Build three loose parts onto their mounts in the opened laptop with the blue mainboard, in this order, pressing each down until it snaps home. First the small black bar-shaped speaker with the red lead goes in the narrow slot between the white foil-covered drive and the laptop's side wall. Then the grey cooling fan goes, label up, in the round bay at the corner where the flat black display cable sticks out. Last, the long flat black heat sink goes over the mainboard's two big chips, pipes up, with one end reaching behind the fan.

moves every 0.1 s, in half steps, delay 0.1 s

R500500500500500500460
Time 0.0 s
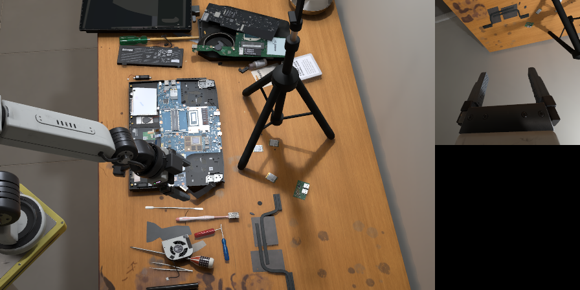C560 R491788394561579505498496600068

R496508514500496502460
R488520537501492506460
R483532558502488512500
R478542575502486514500
R474548585502484514500
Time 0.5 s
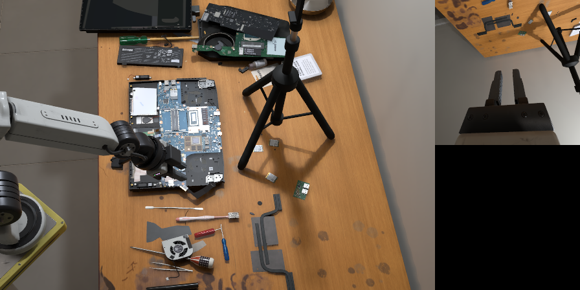C560 R488793403555583509492495599017

R472550589501484516500
R469550590501486516500
R469550592501486516500
R471550593500488514500
R473550591500492514500
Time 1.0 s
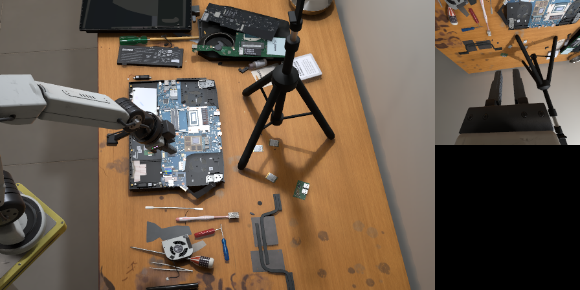C560 R481806427541590516479492598017

R472550589500494514500
R472550589500494514500
R472550589498496514500
R472550589496500512500
R472550589494502511500
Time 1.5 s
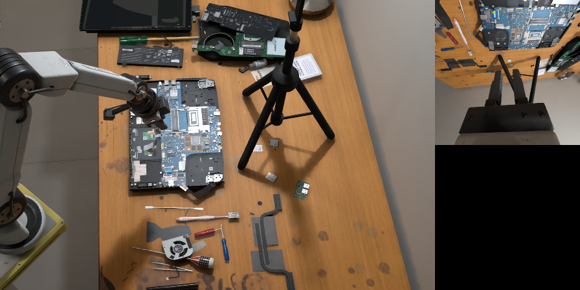C560 R473820451528595516476491597017

R472550587492502511500
R474550587491502509500
R474550587491504507500
R474548587491506507500
R474548587489508504500
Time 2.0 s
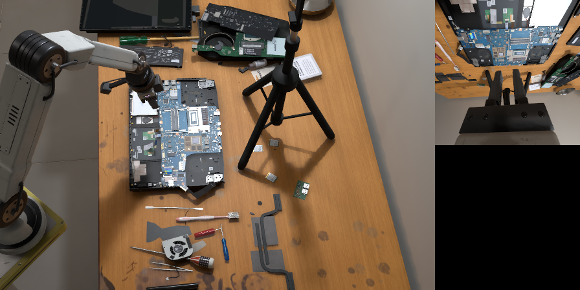C560 R465833475521598507479498598017

R474550585489508502500
R474550585492508501500
R474550587492508501500
R474550587494508499500
R476552587496508497500
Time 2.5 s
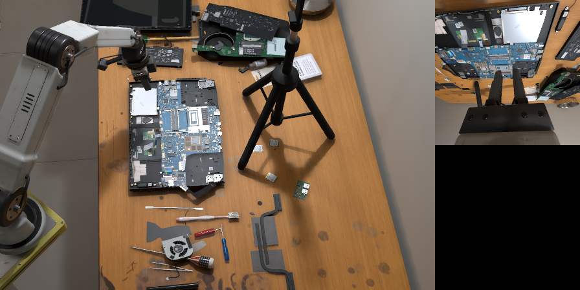C560 R458847499519598496487507599017

R478552588501508496500
R478552584505506497500
R479552582507504495500
R480554574509504495500
R484554560511502496500
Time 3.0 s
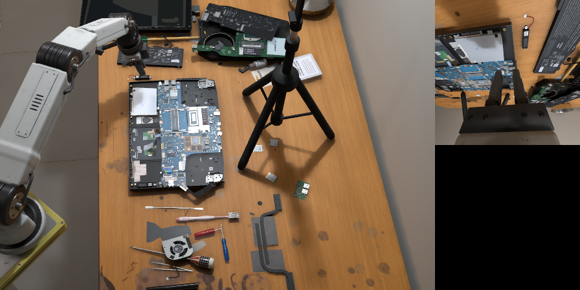C560 R453860519522597496493506600017

R489550543509500497500
R496544524
R499532508504500499500
R500516502
hold
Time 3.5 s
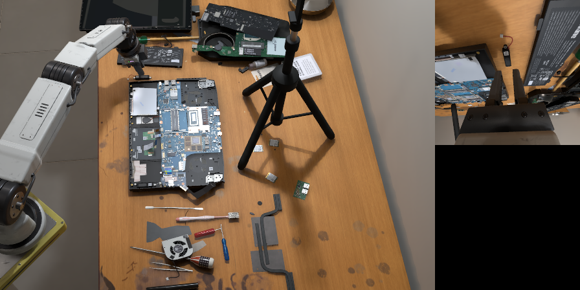C560 R450873529524597502494500600017

hold
hold
R500508500
R502516500
R502524500498500502500
R500524500
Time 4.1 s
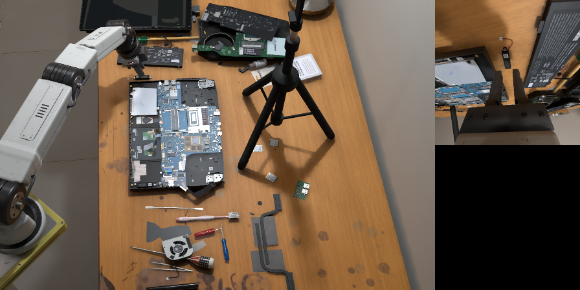C560 R450874529524597502494500600017

R500522500500500500500
R500516500
R500512500
R500508502
hold
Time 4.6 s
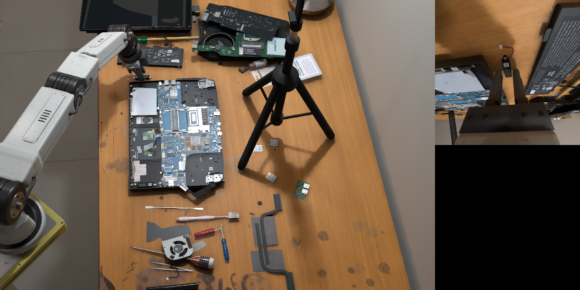C560 R450879529524597501494500600017

R500502500
hold
hold
R500498500500500500483
hold
R500500500
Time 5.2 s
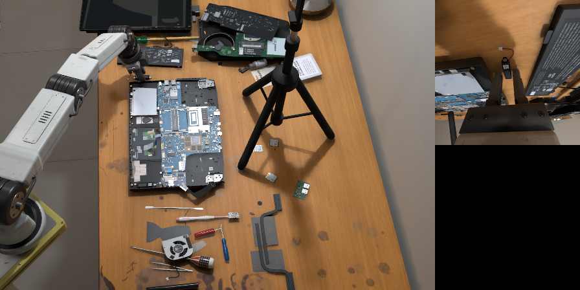C560 R450880529524597501494500600017

hold
hold
hold
R500482500502504500500
R500466500502510502500
R500470500504522503500
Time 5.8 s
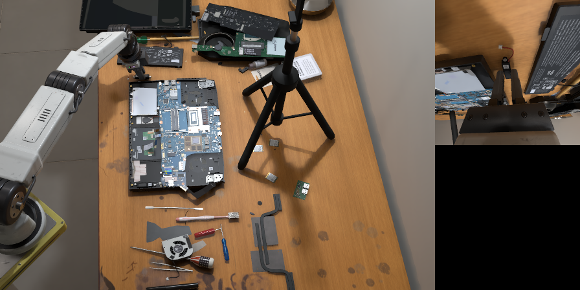C560 R450878529524597502496499600011

R498484498505530505500
R498490500507534507500
R500490500507536507500
R500492500507536505500
R500492500507536505500
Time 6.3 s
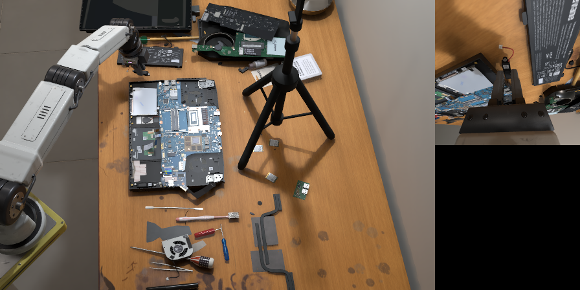C560 R450873529519598501525494597011

R498494498505536505500
R498494498505536507500
R498494500505536507500
R500492500505536505500
R498494498505536505500
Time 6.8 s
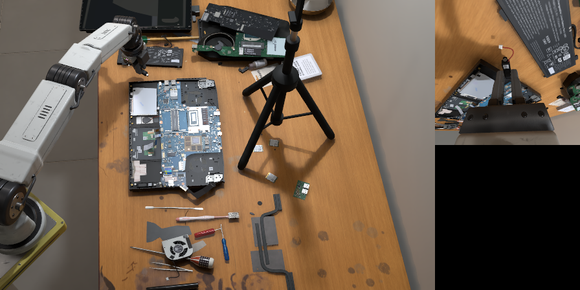C560 R450872529514599500556492582011

R498494498503536507500
R500494500503536507500
R500494500503536507500
R500494498503536505500
R500494498503536505500
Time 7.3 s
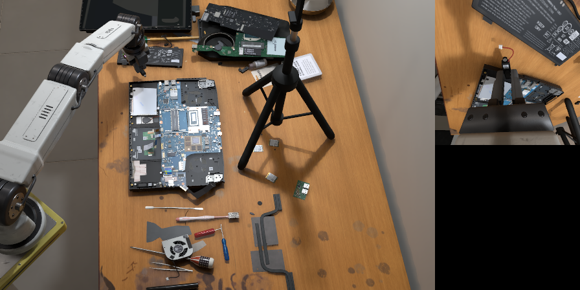C560 R449870528508600500581493558011

R501494496503536507500
R501496496501536506500
R498496498501536506500
R499496496501536506500
R499496494501536506500
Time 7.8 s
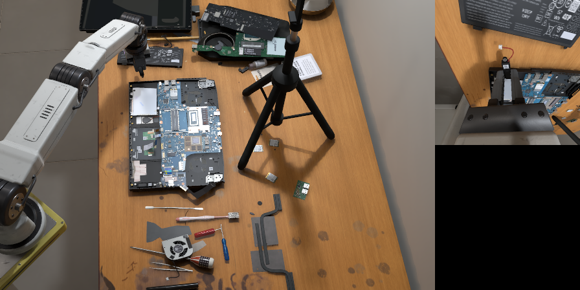C560 R449869528504600500595497530011

R501498496499536506500
R501498496499536506500
R501498494499536506500
R501498494499536504500
R501498494499536504500
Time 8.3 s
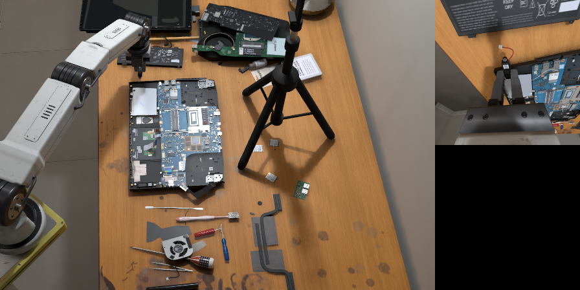C560 R450868526497600499600502493011

R499498496497536506500
R501498496497536506500
R501500494497536506500
R499500494497536506500
R499500494497536506500
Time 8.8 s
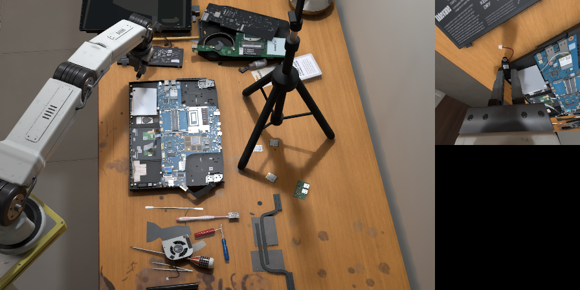C560 R450868525492600499591507460011

R501500494497536506500
R501502494495536505500
R501502494495536505500
R501502494495536505500
R501500494495536505500
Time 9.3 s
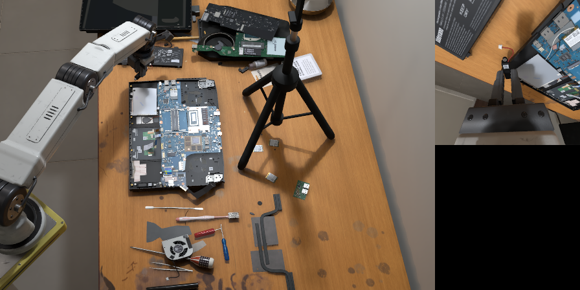C560 R450868523487599499572509431011

R501502494495536505500
R501502494495536505500
R499502492493536505500
R501502492493534505500
R501504494493534505500
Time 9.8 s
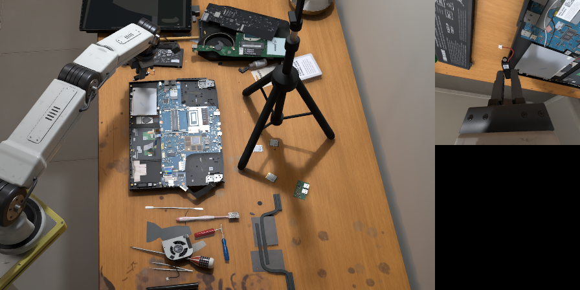C560 R450868521482598499545507411011

R501506494491536505500
R501508494491536505500
R501510494493534505500
R499518496495526503500
R498524498495516503500
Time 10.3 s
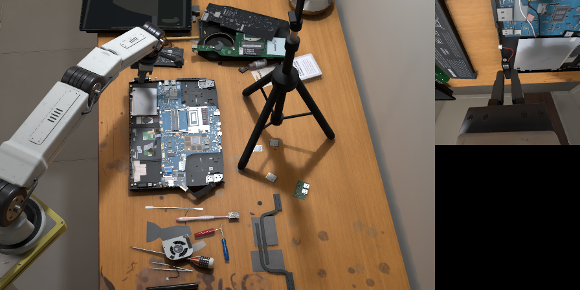C560 R450870520477597498516502401011

R500518498498508502500
hold
hold
hold
hold
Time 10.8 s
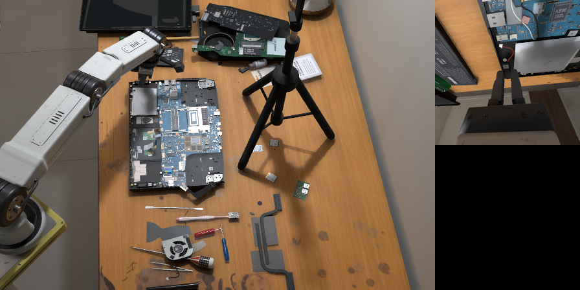C560 R450874519476597498508500400011

hold
hold
hold
hold
hold
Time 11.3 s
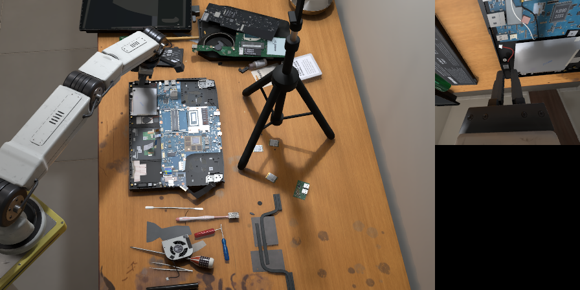C560 R450874519476597498509500400011

R500508500
R502514500498502498500
R502514500
R500508500
hold
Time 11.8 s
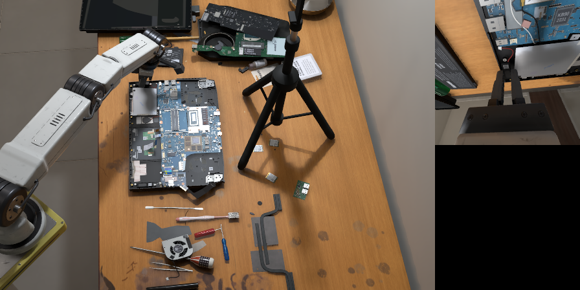C560 R450876519477597498508499400011

hold
hold
R500500500500500500510
R500502500500500500504
hold
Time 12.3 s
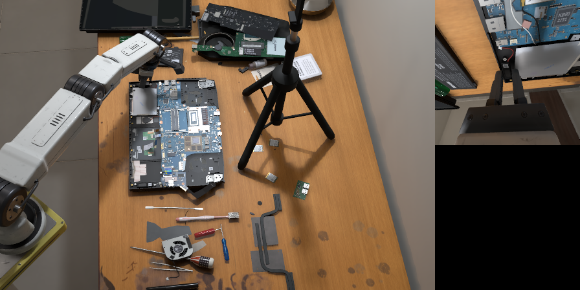C560 R450876519477597498508500400015

hold
hold
hold
R500496500
R498494498500500500485
R497494483
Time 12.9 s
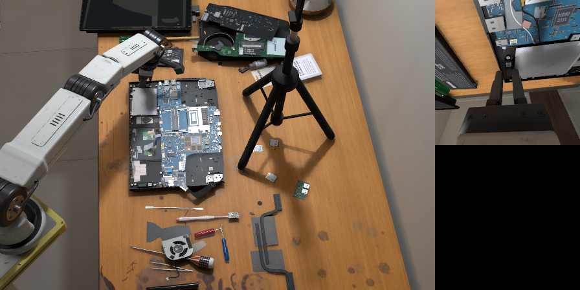C560 R450876519477597498508499400015

R497496469
R497500469
hold
R499504496
R500506500
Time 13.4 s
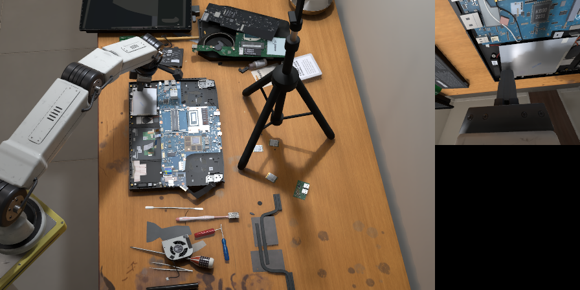C560 R449876514477597498508500400000

R500508500
R500504502
R499500504
R499500508
R501500508
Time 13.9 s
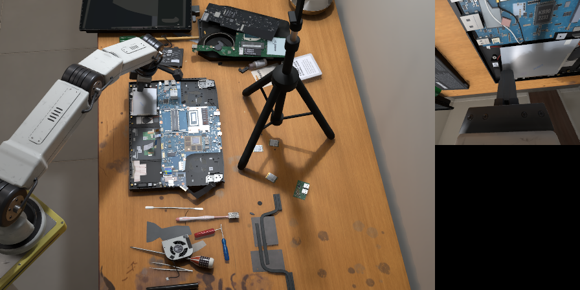C560 R449876514477597498508500400000

hold
R500498502
R500494500
R500490500
hold
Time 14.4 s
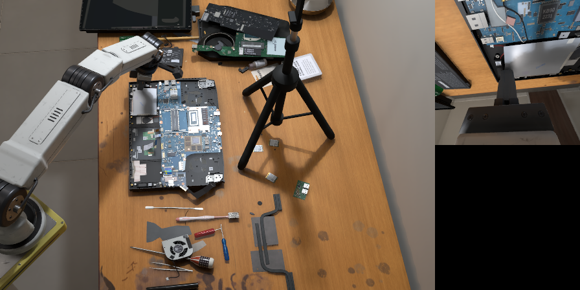C560 R449876515477597498508500400000

hold
hold
R498502514
R498502526
R497504518
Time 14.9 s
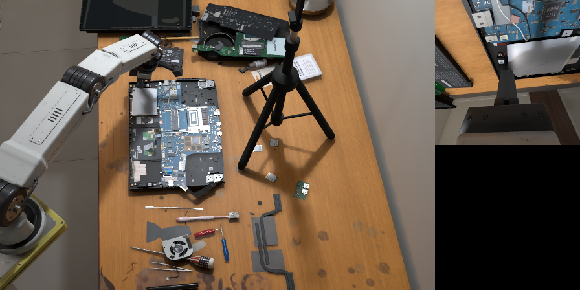C560 R449875517477597498508500400000

R499504506
R500506502
R500508500
hold
R500504500
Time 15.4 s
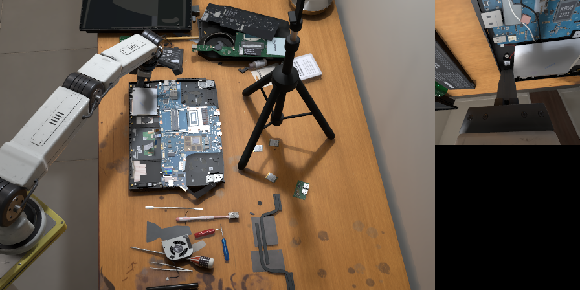C560 R449877519477597498508499400000

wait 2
R500498500
R500494500
hold
R502498498
R509498481
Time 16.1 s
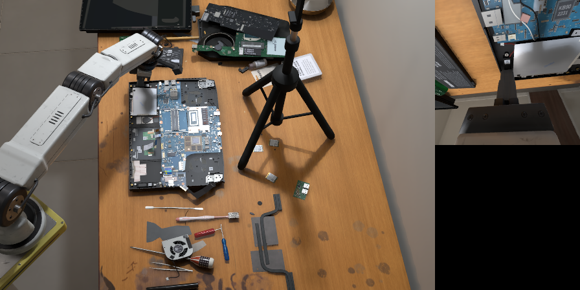C560 R449876519477597498508499400000

R516498466
R510500473
R504504490
R500506500
R500508500
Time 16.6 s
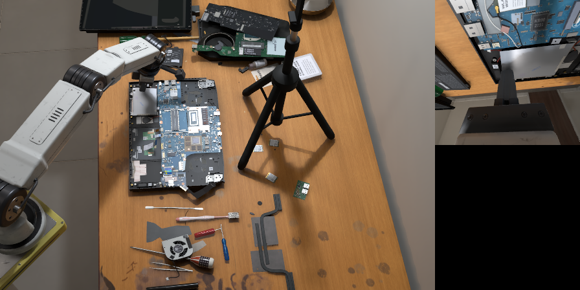C560 R451876514477597498508500400000

R500506500
R499502504
R499502508
R498502510
R499502508
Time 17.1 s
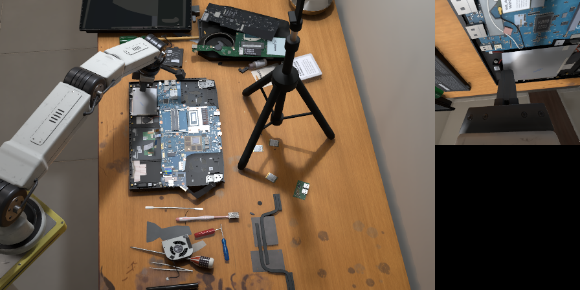C560 R451877515477597497508499400000

hold
R500496502
R500492502
hold
R500498500
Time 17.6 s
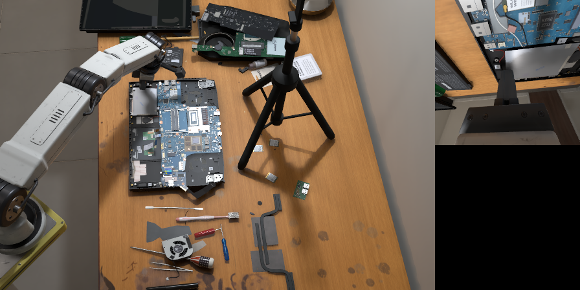C560 R451876516477597498508500400000

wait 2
R494500511
R488498522
R491500517
R497504506
R500506502
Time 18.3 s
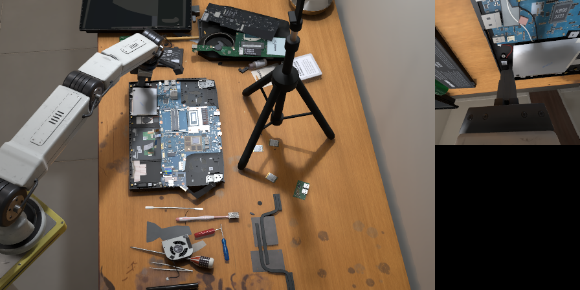C560 R450876518477597498508499400000

R500510500
hold
hold
hold
R500478498500500502500
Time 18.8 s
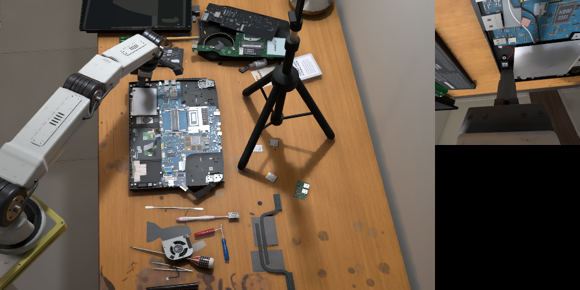C560 R449877519477597498508499400000

R501454492498502502540
R509448469491504503540
R515456442488504502540
R520468428488504498540
R521480422493502493528
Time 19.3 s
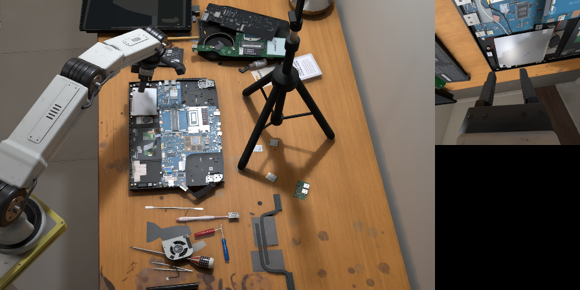C560 R452866510475597492505493400051

R522488416496498489500
R524492415499494484500
R526494417503492480500
R526496413508490477500
R527496407512486476500
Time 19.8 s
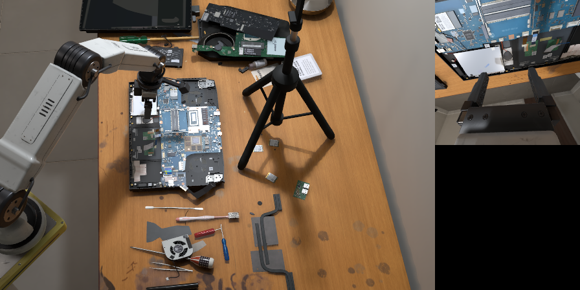C560 R458864490487599491507492401068

R530496403514484476500
R530498402514482478500
R528500401511482482500
R528500401508482485500
R526500401506484491500
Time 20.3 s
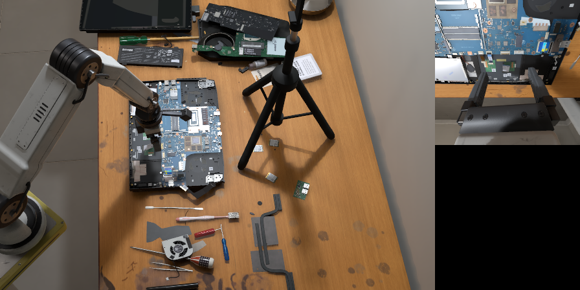C560 R465863464509600503521501402068

R526500399501486494500
R527500397494486497500
R525500397490488500500
R525502395483492503500
R525502395481494505500
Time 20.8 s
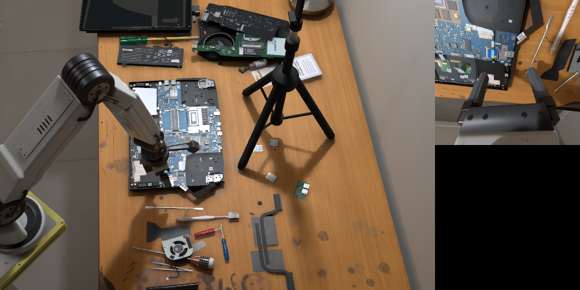C560 R473863434512599503535498406068

R527502395481496505500
R525504395479498505500
R523506396481502505500
R524508399485504506500
R523516410489508506500
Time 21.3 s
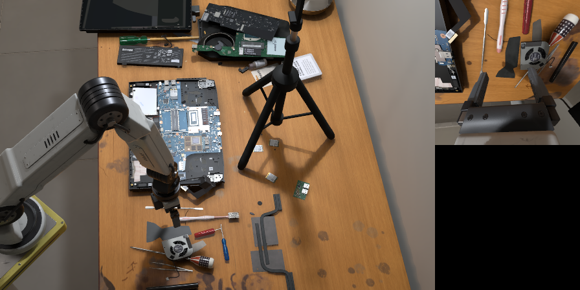C560 R479864408508599487538485409068

R516524426493512505500
R512530451495510503500
R506536477497504504500
R501528494
R500512500500500502500
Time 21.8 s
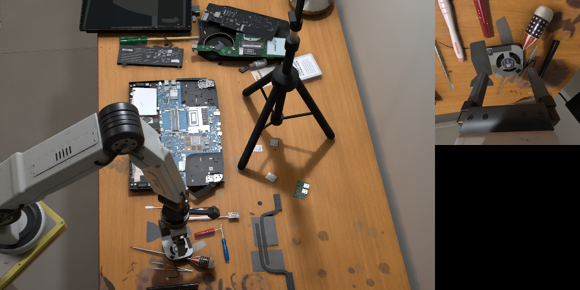C560 R483872391502598481532481407068

hold
hold
R502510500500502498500
R502520498
R501520496
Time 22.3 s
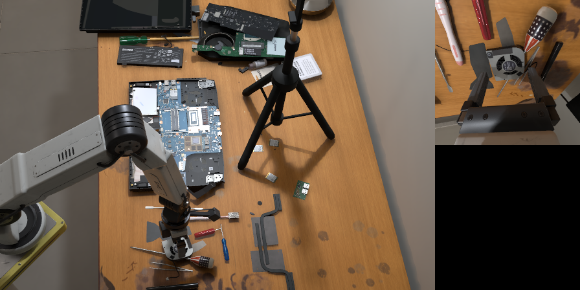C560 R483874391502598481531481407068

R500516498
R500514498
R500514498
R502510498
R500508498
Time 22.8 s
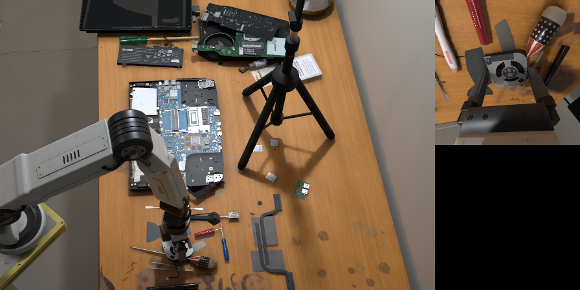C560 R483878390502598481531481407068

hold
hold
hold
R500500500500500500460
R500500500500500500460
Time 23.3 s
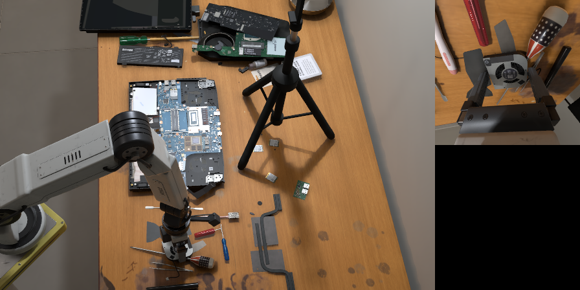C560 R484879390502598481531481407066

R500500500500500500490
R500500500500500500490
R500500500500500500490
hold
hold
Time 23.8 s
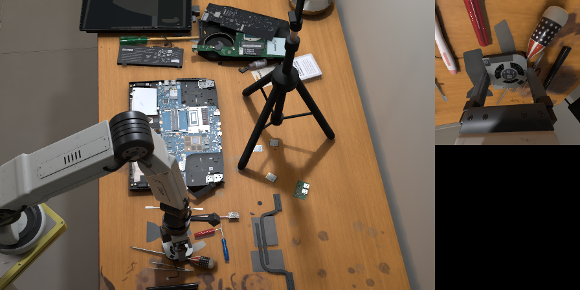C560 R484879390502598481531481407063

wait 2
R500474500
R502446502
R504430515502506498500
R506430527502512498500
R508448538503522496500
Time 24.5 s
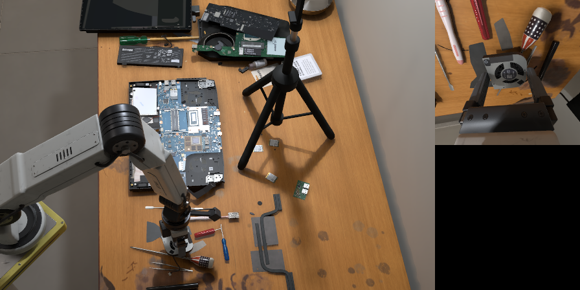C560 R484869392502598482530482406064

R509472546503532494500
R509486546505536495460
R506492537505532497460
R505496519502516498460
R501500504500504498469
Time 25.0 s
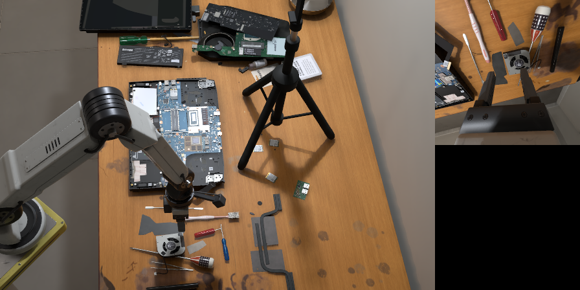C560 R486861402501599484503484401031

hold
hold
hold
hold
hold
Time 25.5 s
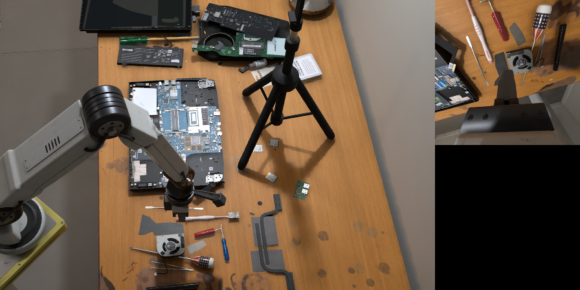C560 R486861403502599484501484401000

hold
hold
R492502489507502495540
R481506477516502488540
R478508470521502485540
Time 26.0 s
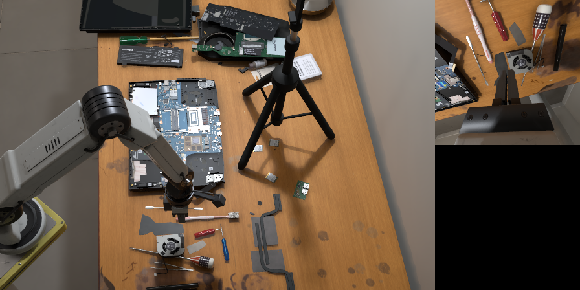C560 R485861402503599486500486401013

R478512472520502487534
R478520476509498497500
R479530478495492507500
R486532484482488511500
R494530489478486511500
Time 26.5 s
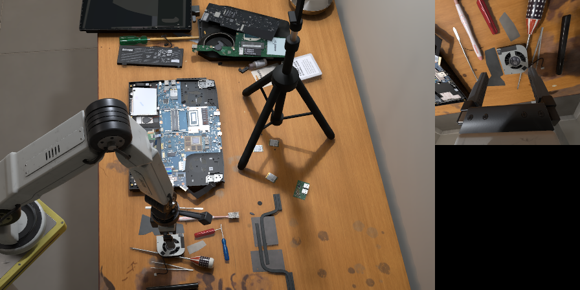C560 R480865396509600497500497400068

R497530493480488509500
R499530496485490508500
R500520498491494505500
hold
hold
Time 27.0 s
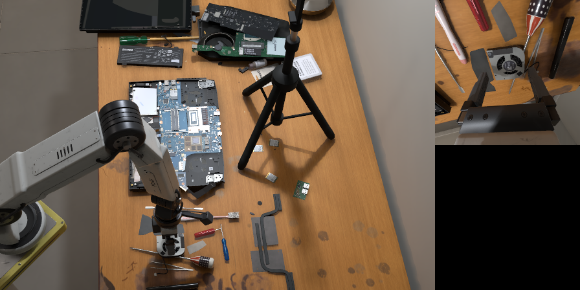C560 R479874393502598482512482402068

hold
R498508500500502500500
R498518498500502498500
R501520496
R501516496
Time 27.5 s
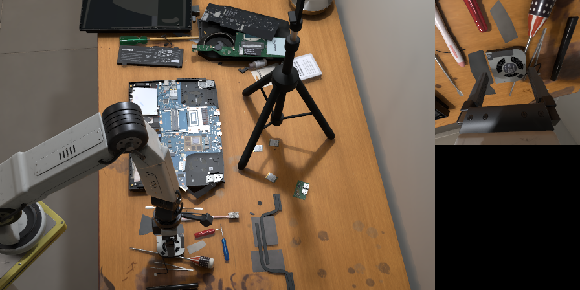C560 R478876393502598482511482402068

R501514496
R501512496
R502510498
R500508498
hold
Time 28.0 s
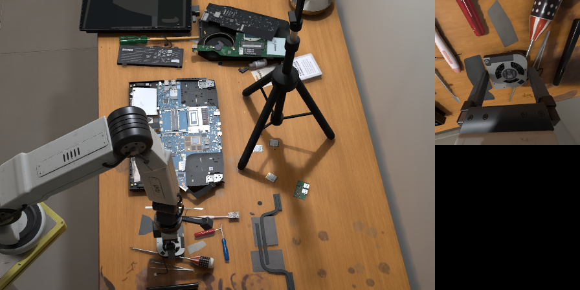C560 R479879392502598482511482402068

R500502500
hold
hold
R500500500500500500460
R500500500500500500460
R500500500500500500460
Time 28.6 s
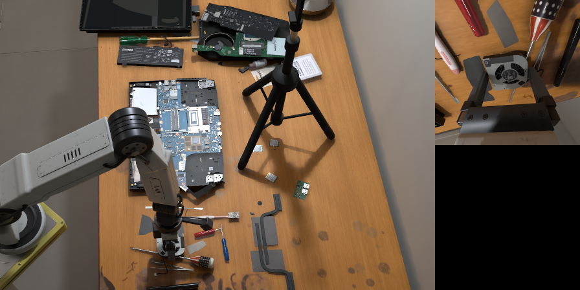C560 R479880392502598482511481402063

R500500500500500500490
R500500500500500500490
R500500500500500500490
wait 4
R500474500
R500448502
R504430513500504500500
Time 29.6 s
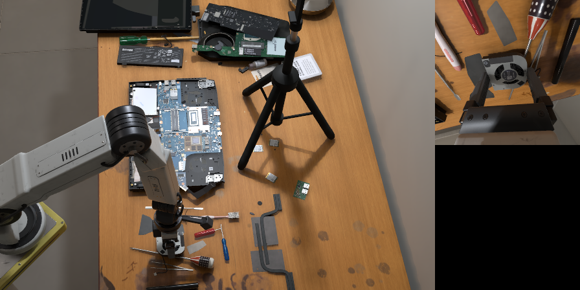C560 R479876392502598482511482402063

R508428526500510498500
R512444538503522496500
R513468547505532497500
R513482547505534495500
R513490545505536495500
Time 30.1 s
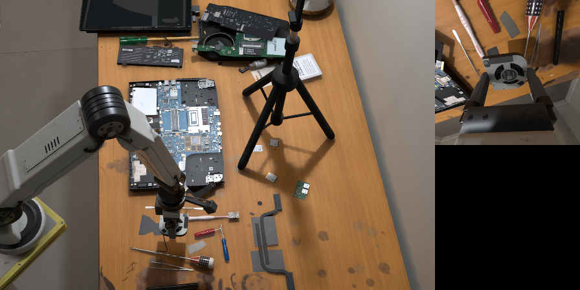C560 R481863400502599483496483402063

R513494543507536495500
R512496540505536495500
R510498538505536495500
R510498536505536497500
R510498536505536497500
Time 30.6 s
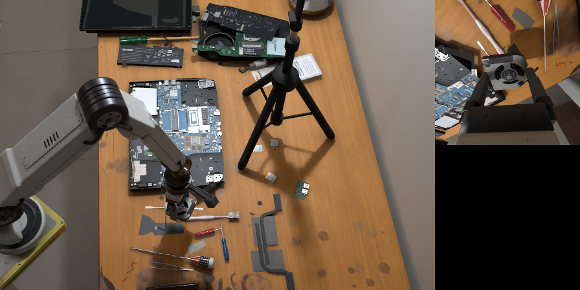C560 R484861411502599487462489408063

R510500536505536497500
R511502534505534497500
R511500534505534497500
R510500536507536497500
R510500536507536497500
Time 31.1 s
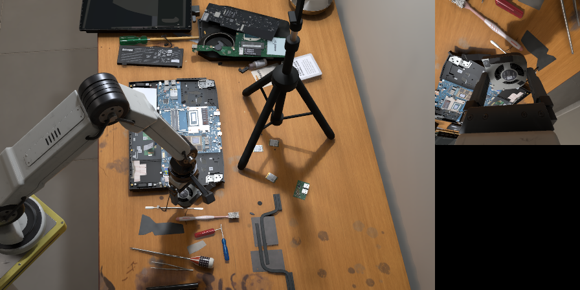C560 R487861422501600491431494428063

R510502536504536499500
R510502536504536499500
R510502536504536499500
R512502538504536499500
R512504540504536499500
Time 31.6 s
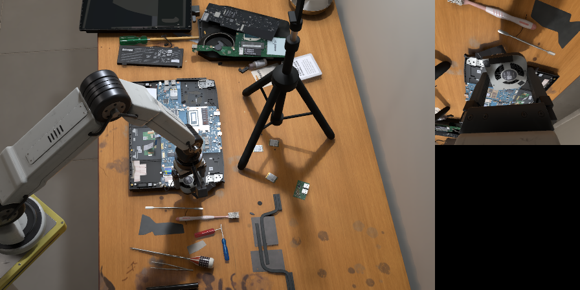C560 R490861432500600495411498455063

R511506544504536499500
R512508549504536499500
R516514549504534499500
R516526549504526501500
R513540545504518501500
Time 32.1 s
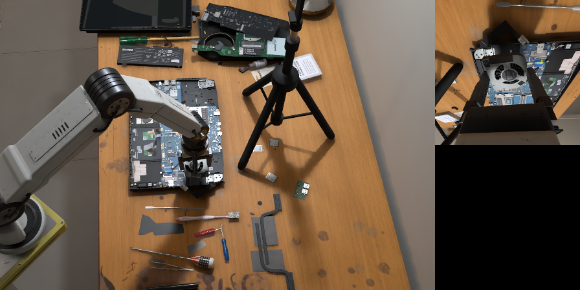C560 R493863443500600499401500483063

R508546528
R502542511
R500526502
hold
hold
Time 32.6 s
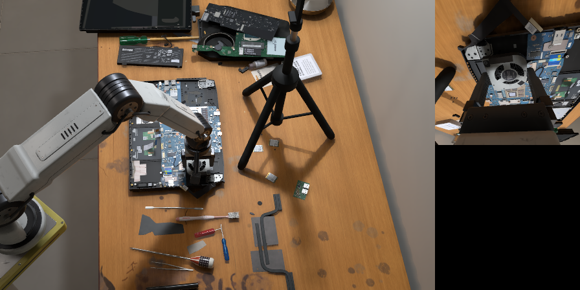C560 R495873449500600500400500491063

hold
hold
R503506496498502502500
R503512496
R501516496498502500500
R500514498
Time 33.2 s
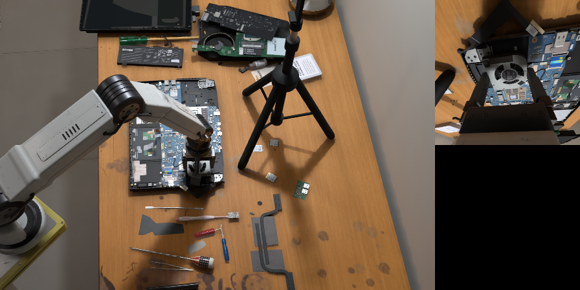C560 R495875449499600499400499492063

R500512500
R500510500
R500506500
R500506500
hold
hold
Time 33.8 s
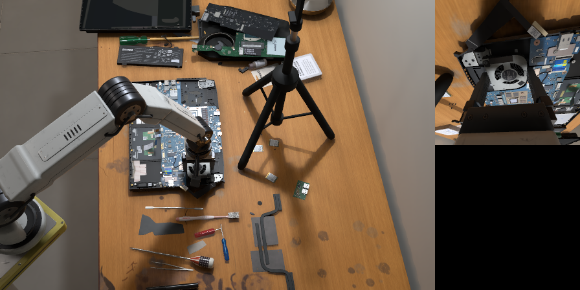C560 R495877449499600499400499493063

hold
R500504498500500500510
R500502498
hold
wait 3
R500472500
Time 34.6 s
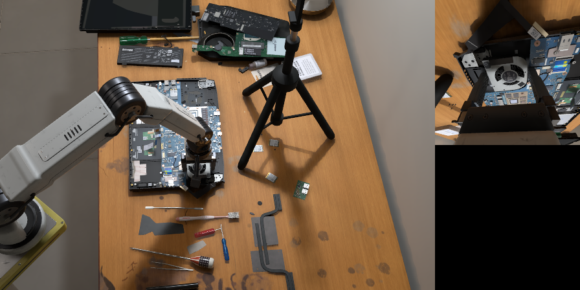C560 R495878449499600499400499493068

R505448495500500500464
R522440475503500494500
R540448452506500489500
R555462438509498481500
R562480431513498472500
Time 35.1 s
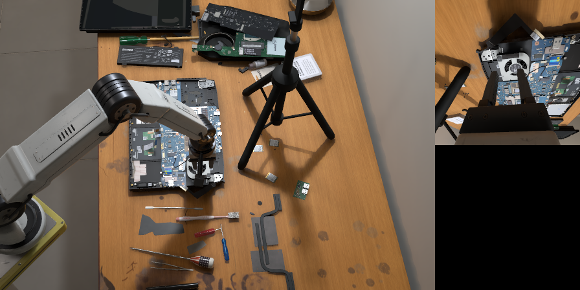C560 R498867445502600501400502493032

R564490427513498468500
R566492428509500467500
R567494424504500476500
R566498417498498489500
R565502413491498507500
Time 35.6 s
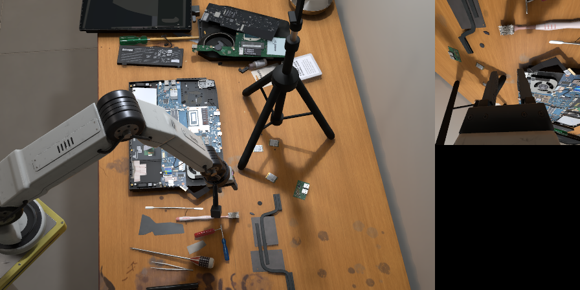C560 R515863426528596511404528493032

R560506414486498522500
R558510416487500530500
R555514420489500529500
R547524433495498521500
R537536447498498514500
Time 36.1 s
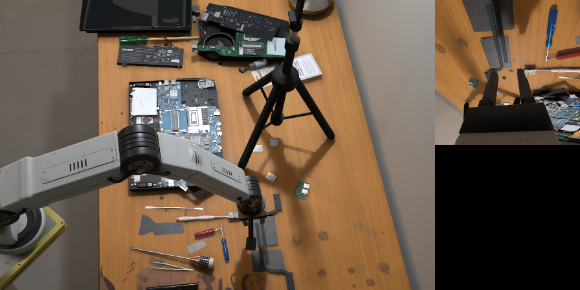C560 R532864403514599503402514490032

R521544469
R508542489498500502500
R500526500
R500510502
hold
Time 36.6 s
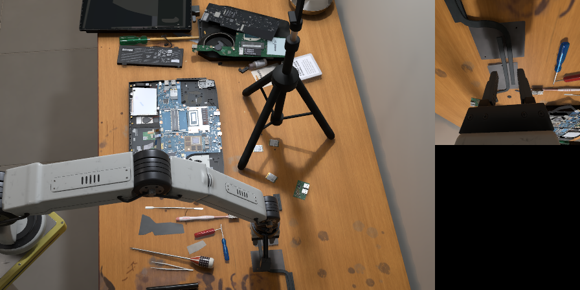C560 R539874394504600500401504489032

hold
R500510500502502500500
R500522498
R500526498
R502522498
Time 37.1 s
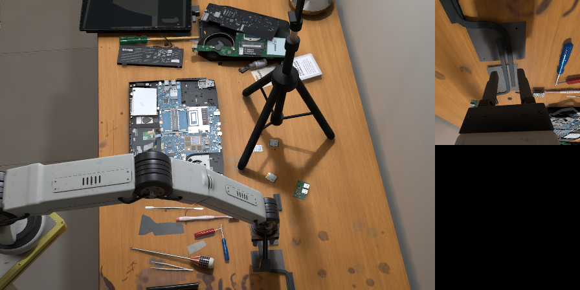C560 R539877394504600501401505489032

R502520500
R502514500
R500510500
R500508500
hold
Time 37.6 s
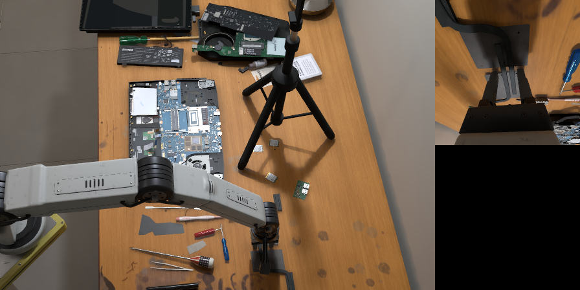C560 R539881394505600501401505489032

R500502500
hold
hold
R500502500500500498468
hold
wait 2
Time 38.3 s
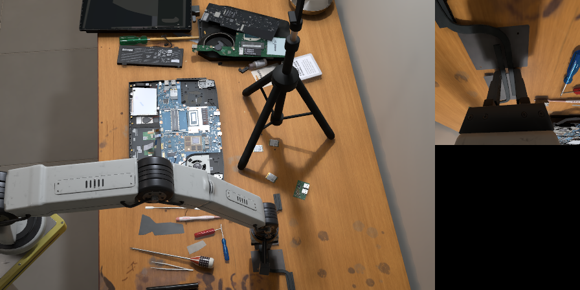C560 R539882394505600501401505489021

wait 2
R500476500
R498450502
R489428508500500500500
R469426519
R446442532
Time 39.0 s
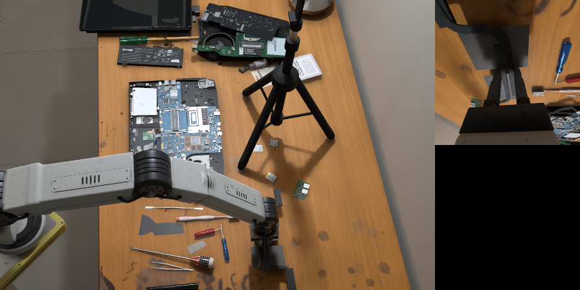C560 R538873394505600501401505490021

R426466543
R415484549
R413492551500502502500
R415498551
R416500553500500502500
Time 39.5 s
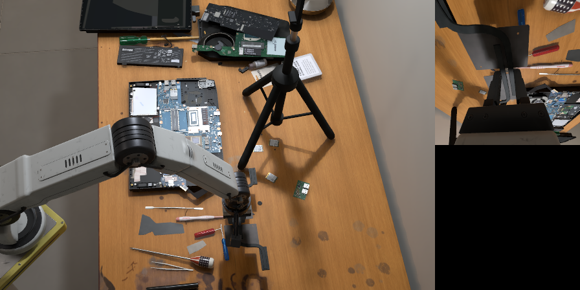C560 R519864405505600501401505490021

R421502560500500502500
R428502569
R437502577500500502500
R446500583
R459500589502502502500
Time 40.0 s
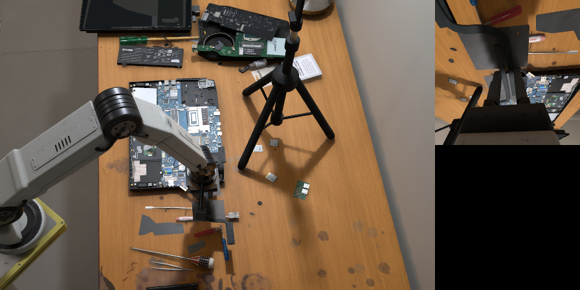C560 R498864423503600500401503490021

R471500595502502502500
R482500598500500502500
R492500600500500502500
R498500599
R504500600
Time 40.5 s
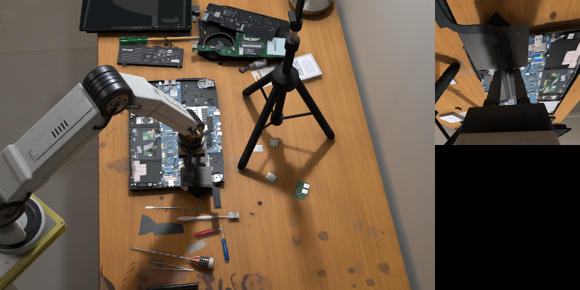C560 R491865448501600500400501491021

R506504600500500502500
R505508596
R505516584
R503526567
R502534539
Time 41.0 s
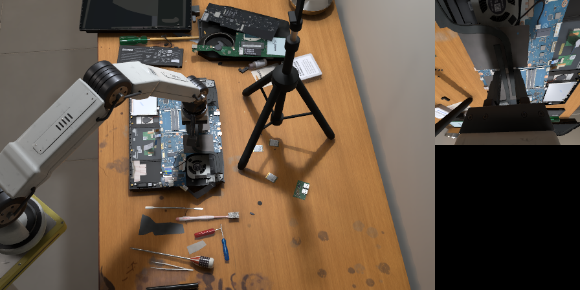C560 R492867474500600499400500491021

R502536514
R502524502
hold
hold
hold
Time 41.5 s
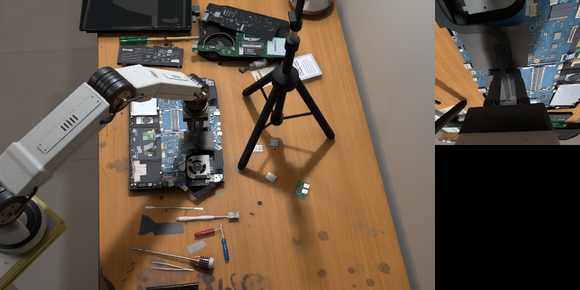C560 R492874479500600500400500491021

R500504500
R500508500
R498510500
R500510500
R500508500
R500506500
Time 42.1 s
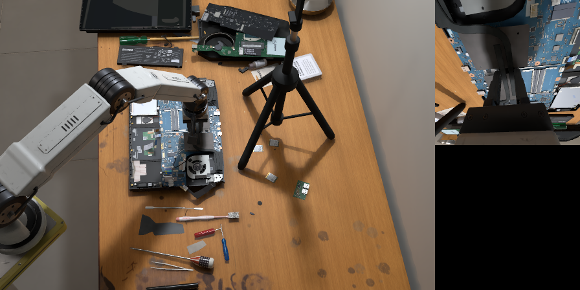C560 R492876479500600500400500491021

R500506500
R500506500
hold
R500504500500502500500
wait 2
R500504500500502500510
R500502500500502500508
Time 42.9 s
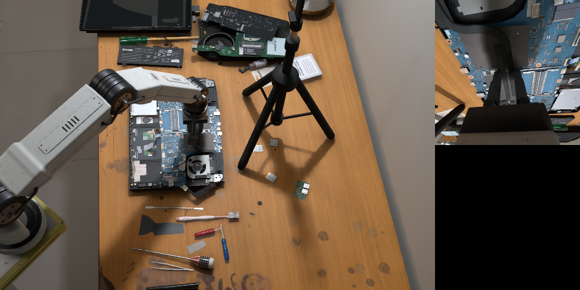C560 R492877479500600500400500491021

hold
R500500500
hold
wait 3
R500476498
R498448498500500498539
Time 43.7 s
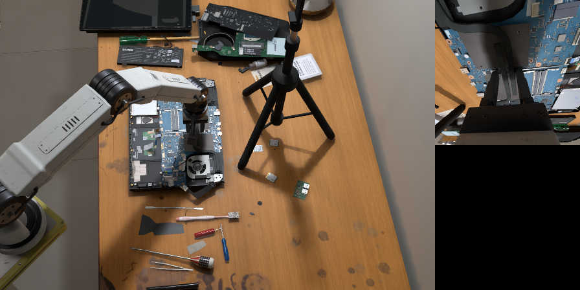C560 R492877479500600500400500492029

R493426493507500493500
R484420485512500488500
R476428474517500484500
R465440464519500483500
R462450459517500484500
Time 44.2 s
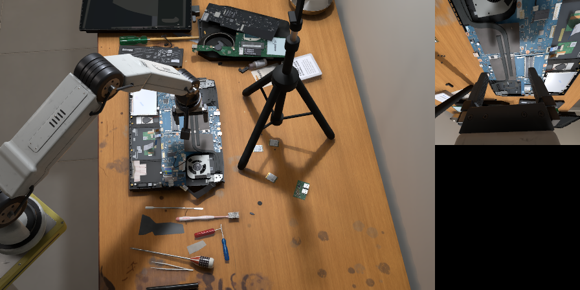C560 R490861477507600506401507492068

R462456461512500488500
R470468471508500491500
R486484486
hold
R500502500500500500500
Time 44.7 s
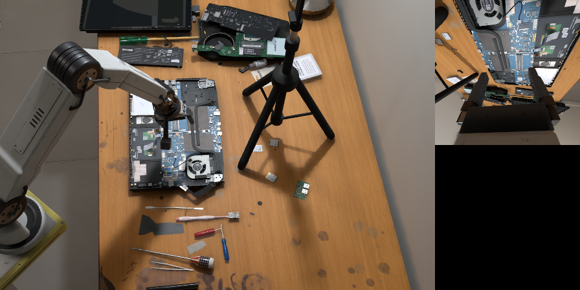C560 R481849468518597518402520494068

hold
hold
hold
hold
hold
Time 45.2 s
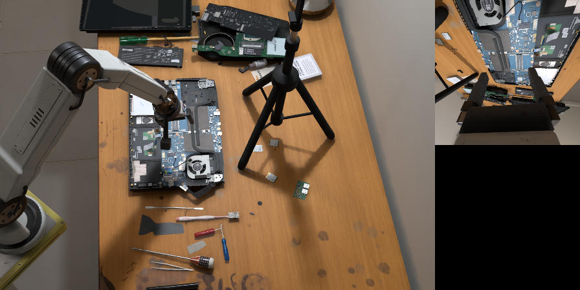C560 R481849468518597519402520494068

hold
hold
hold
hold
hold
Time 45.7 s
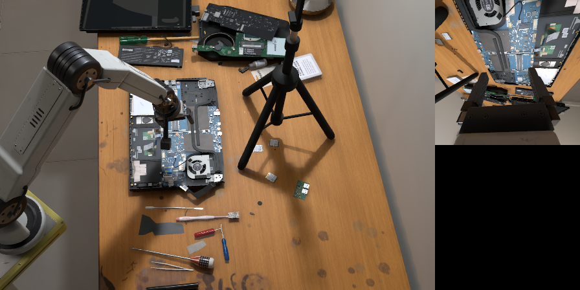C560 R481849468518597518402520494068

done
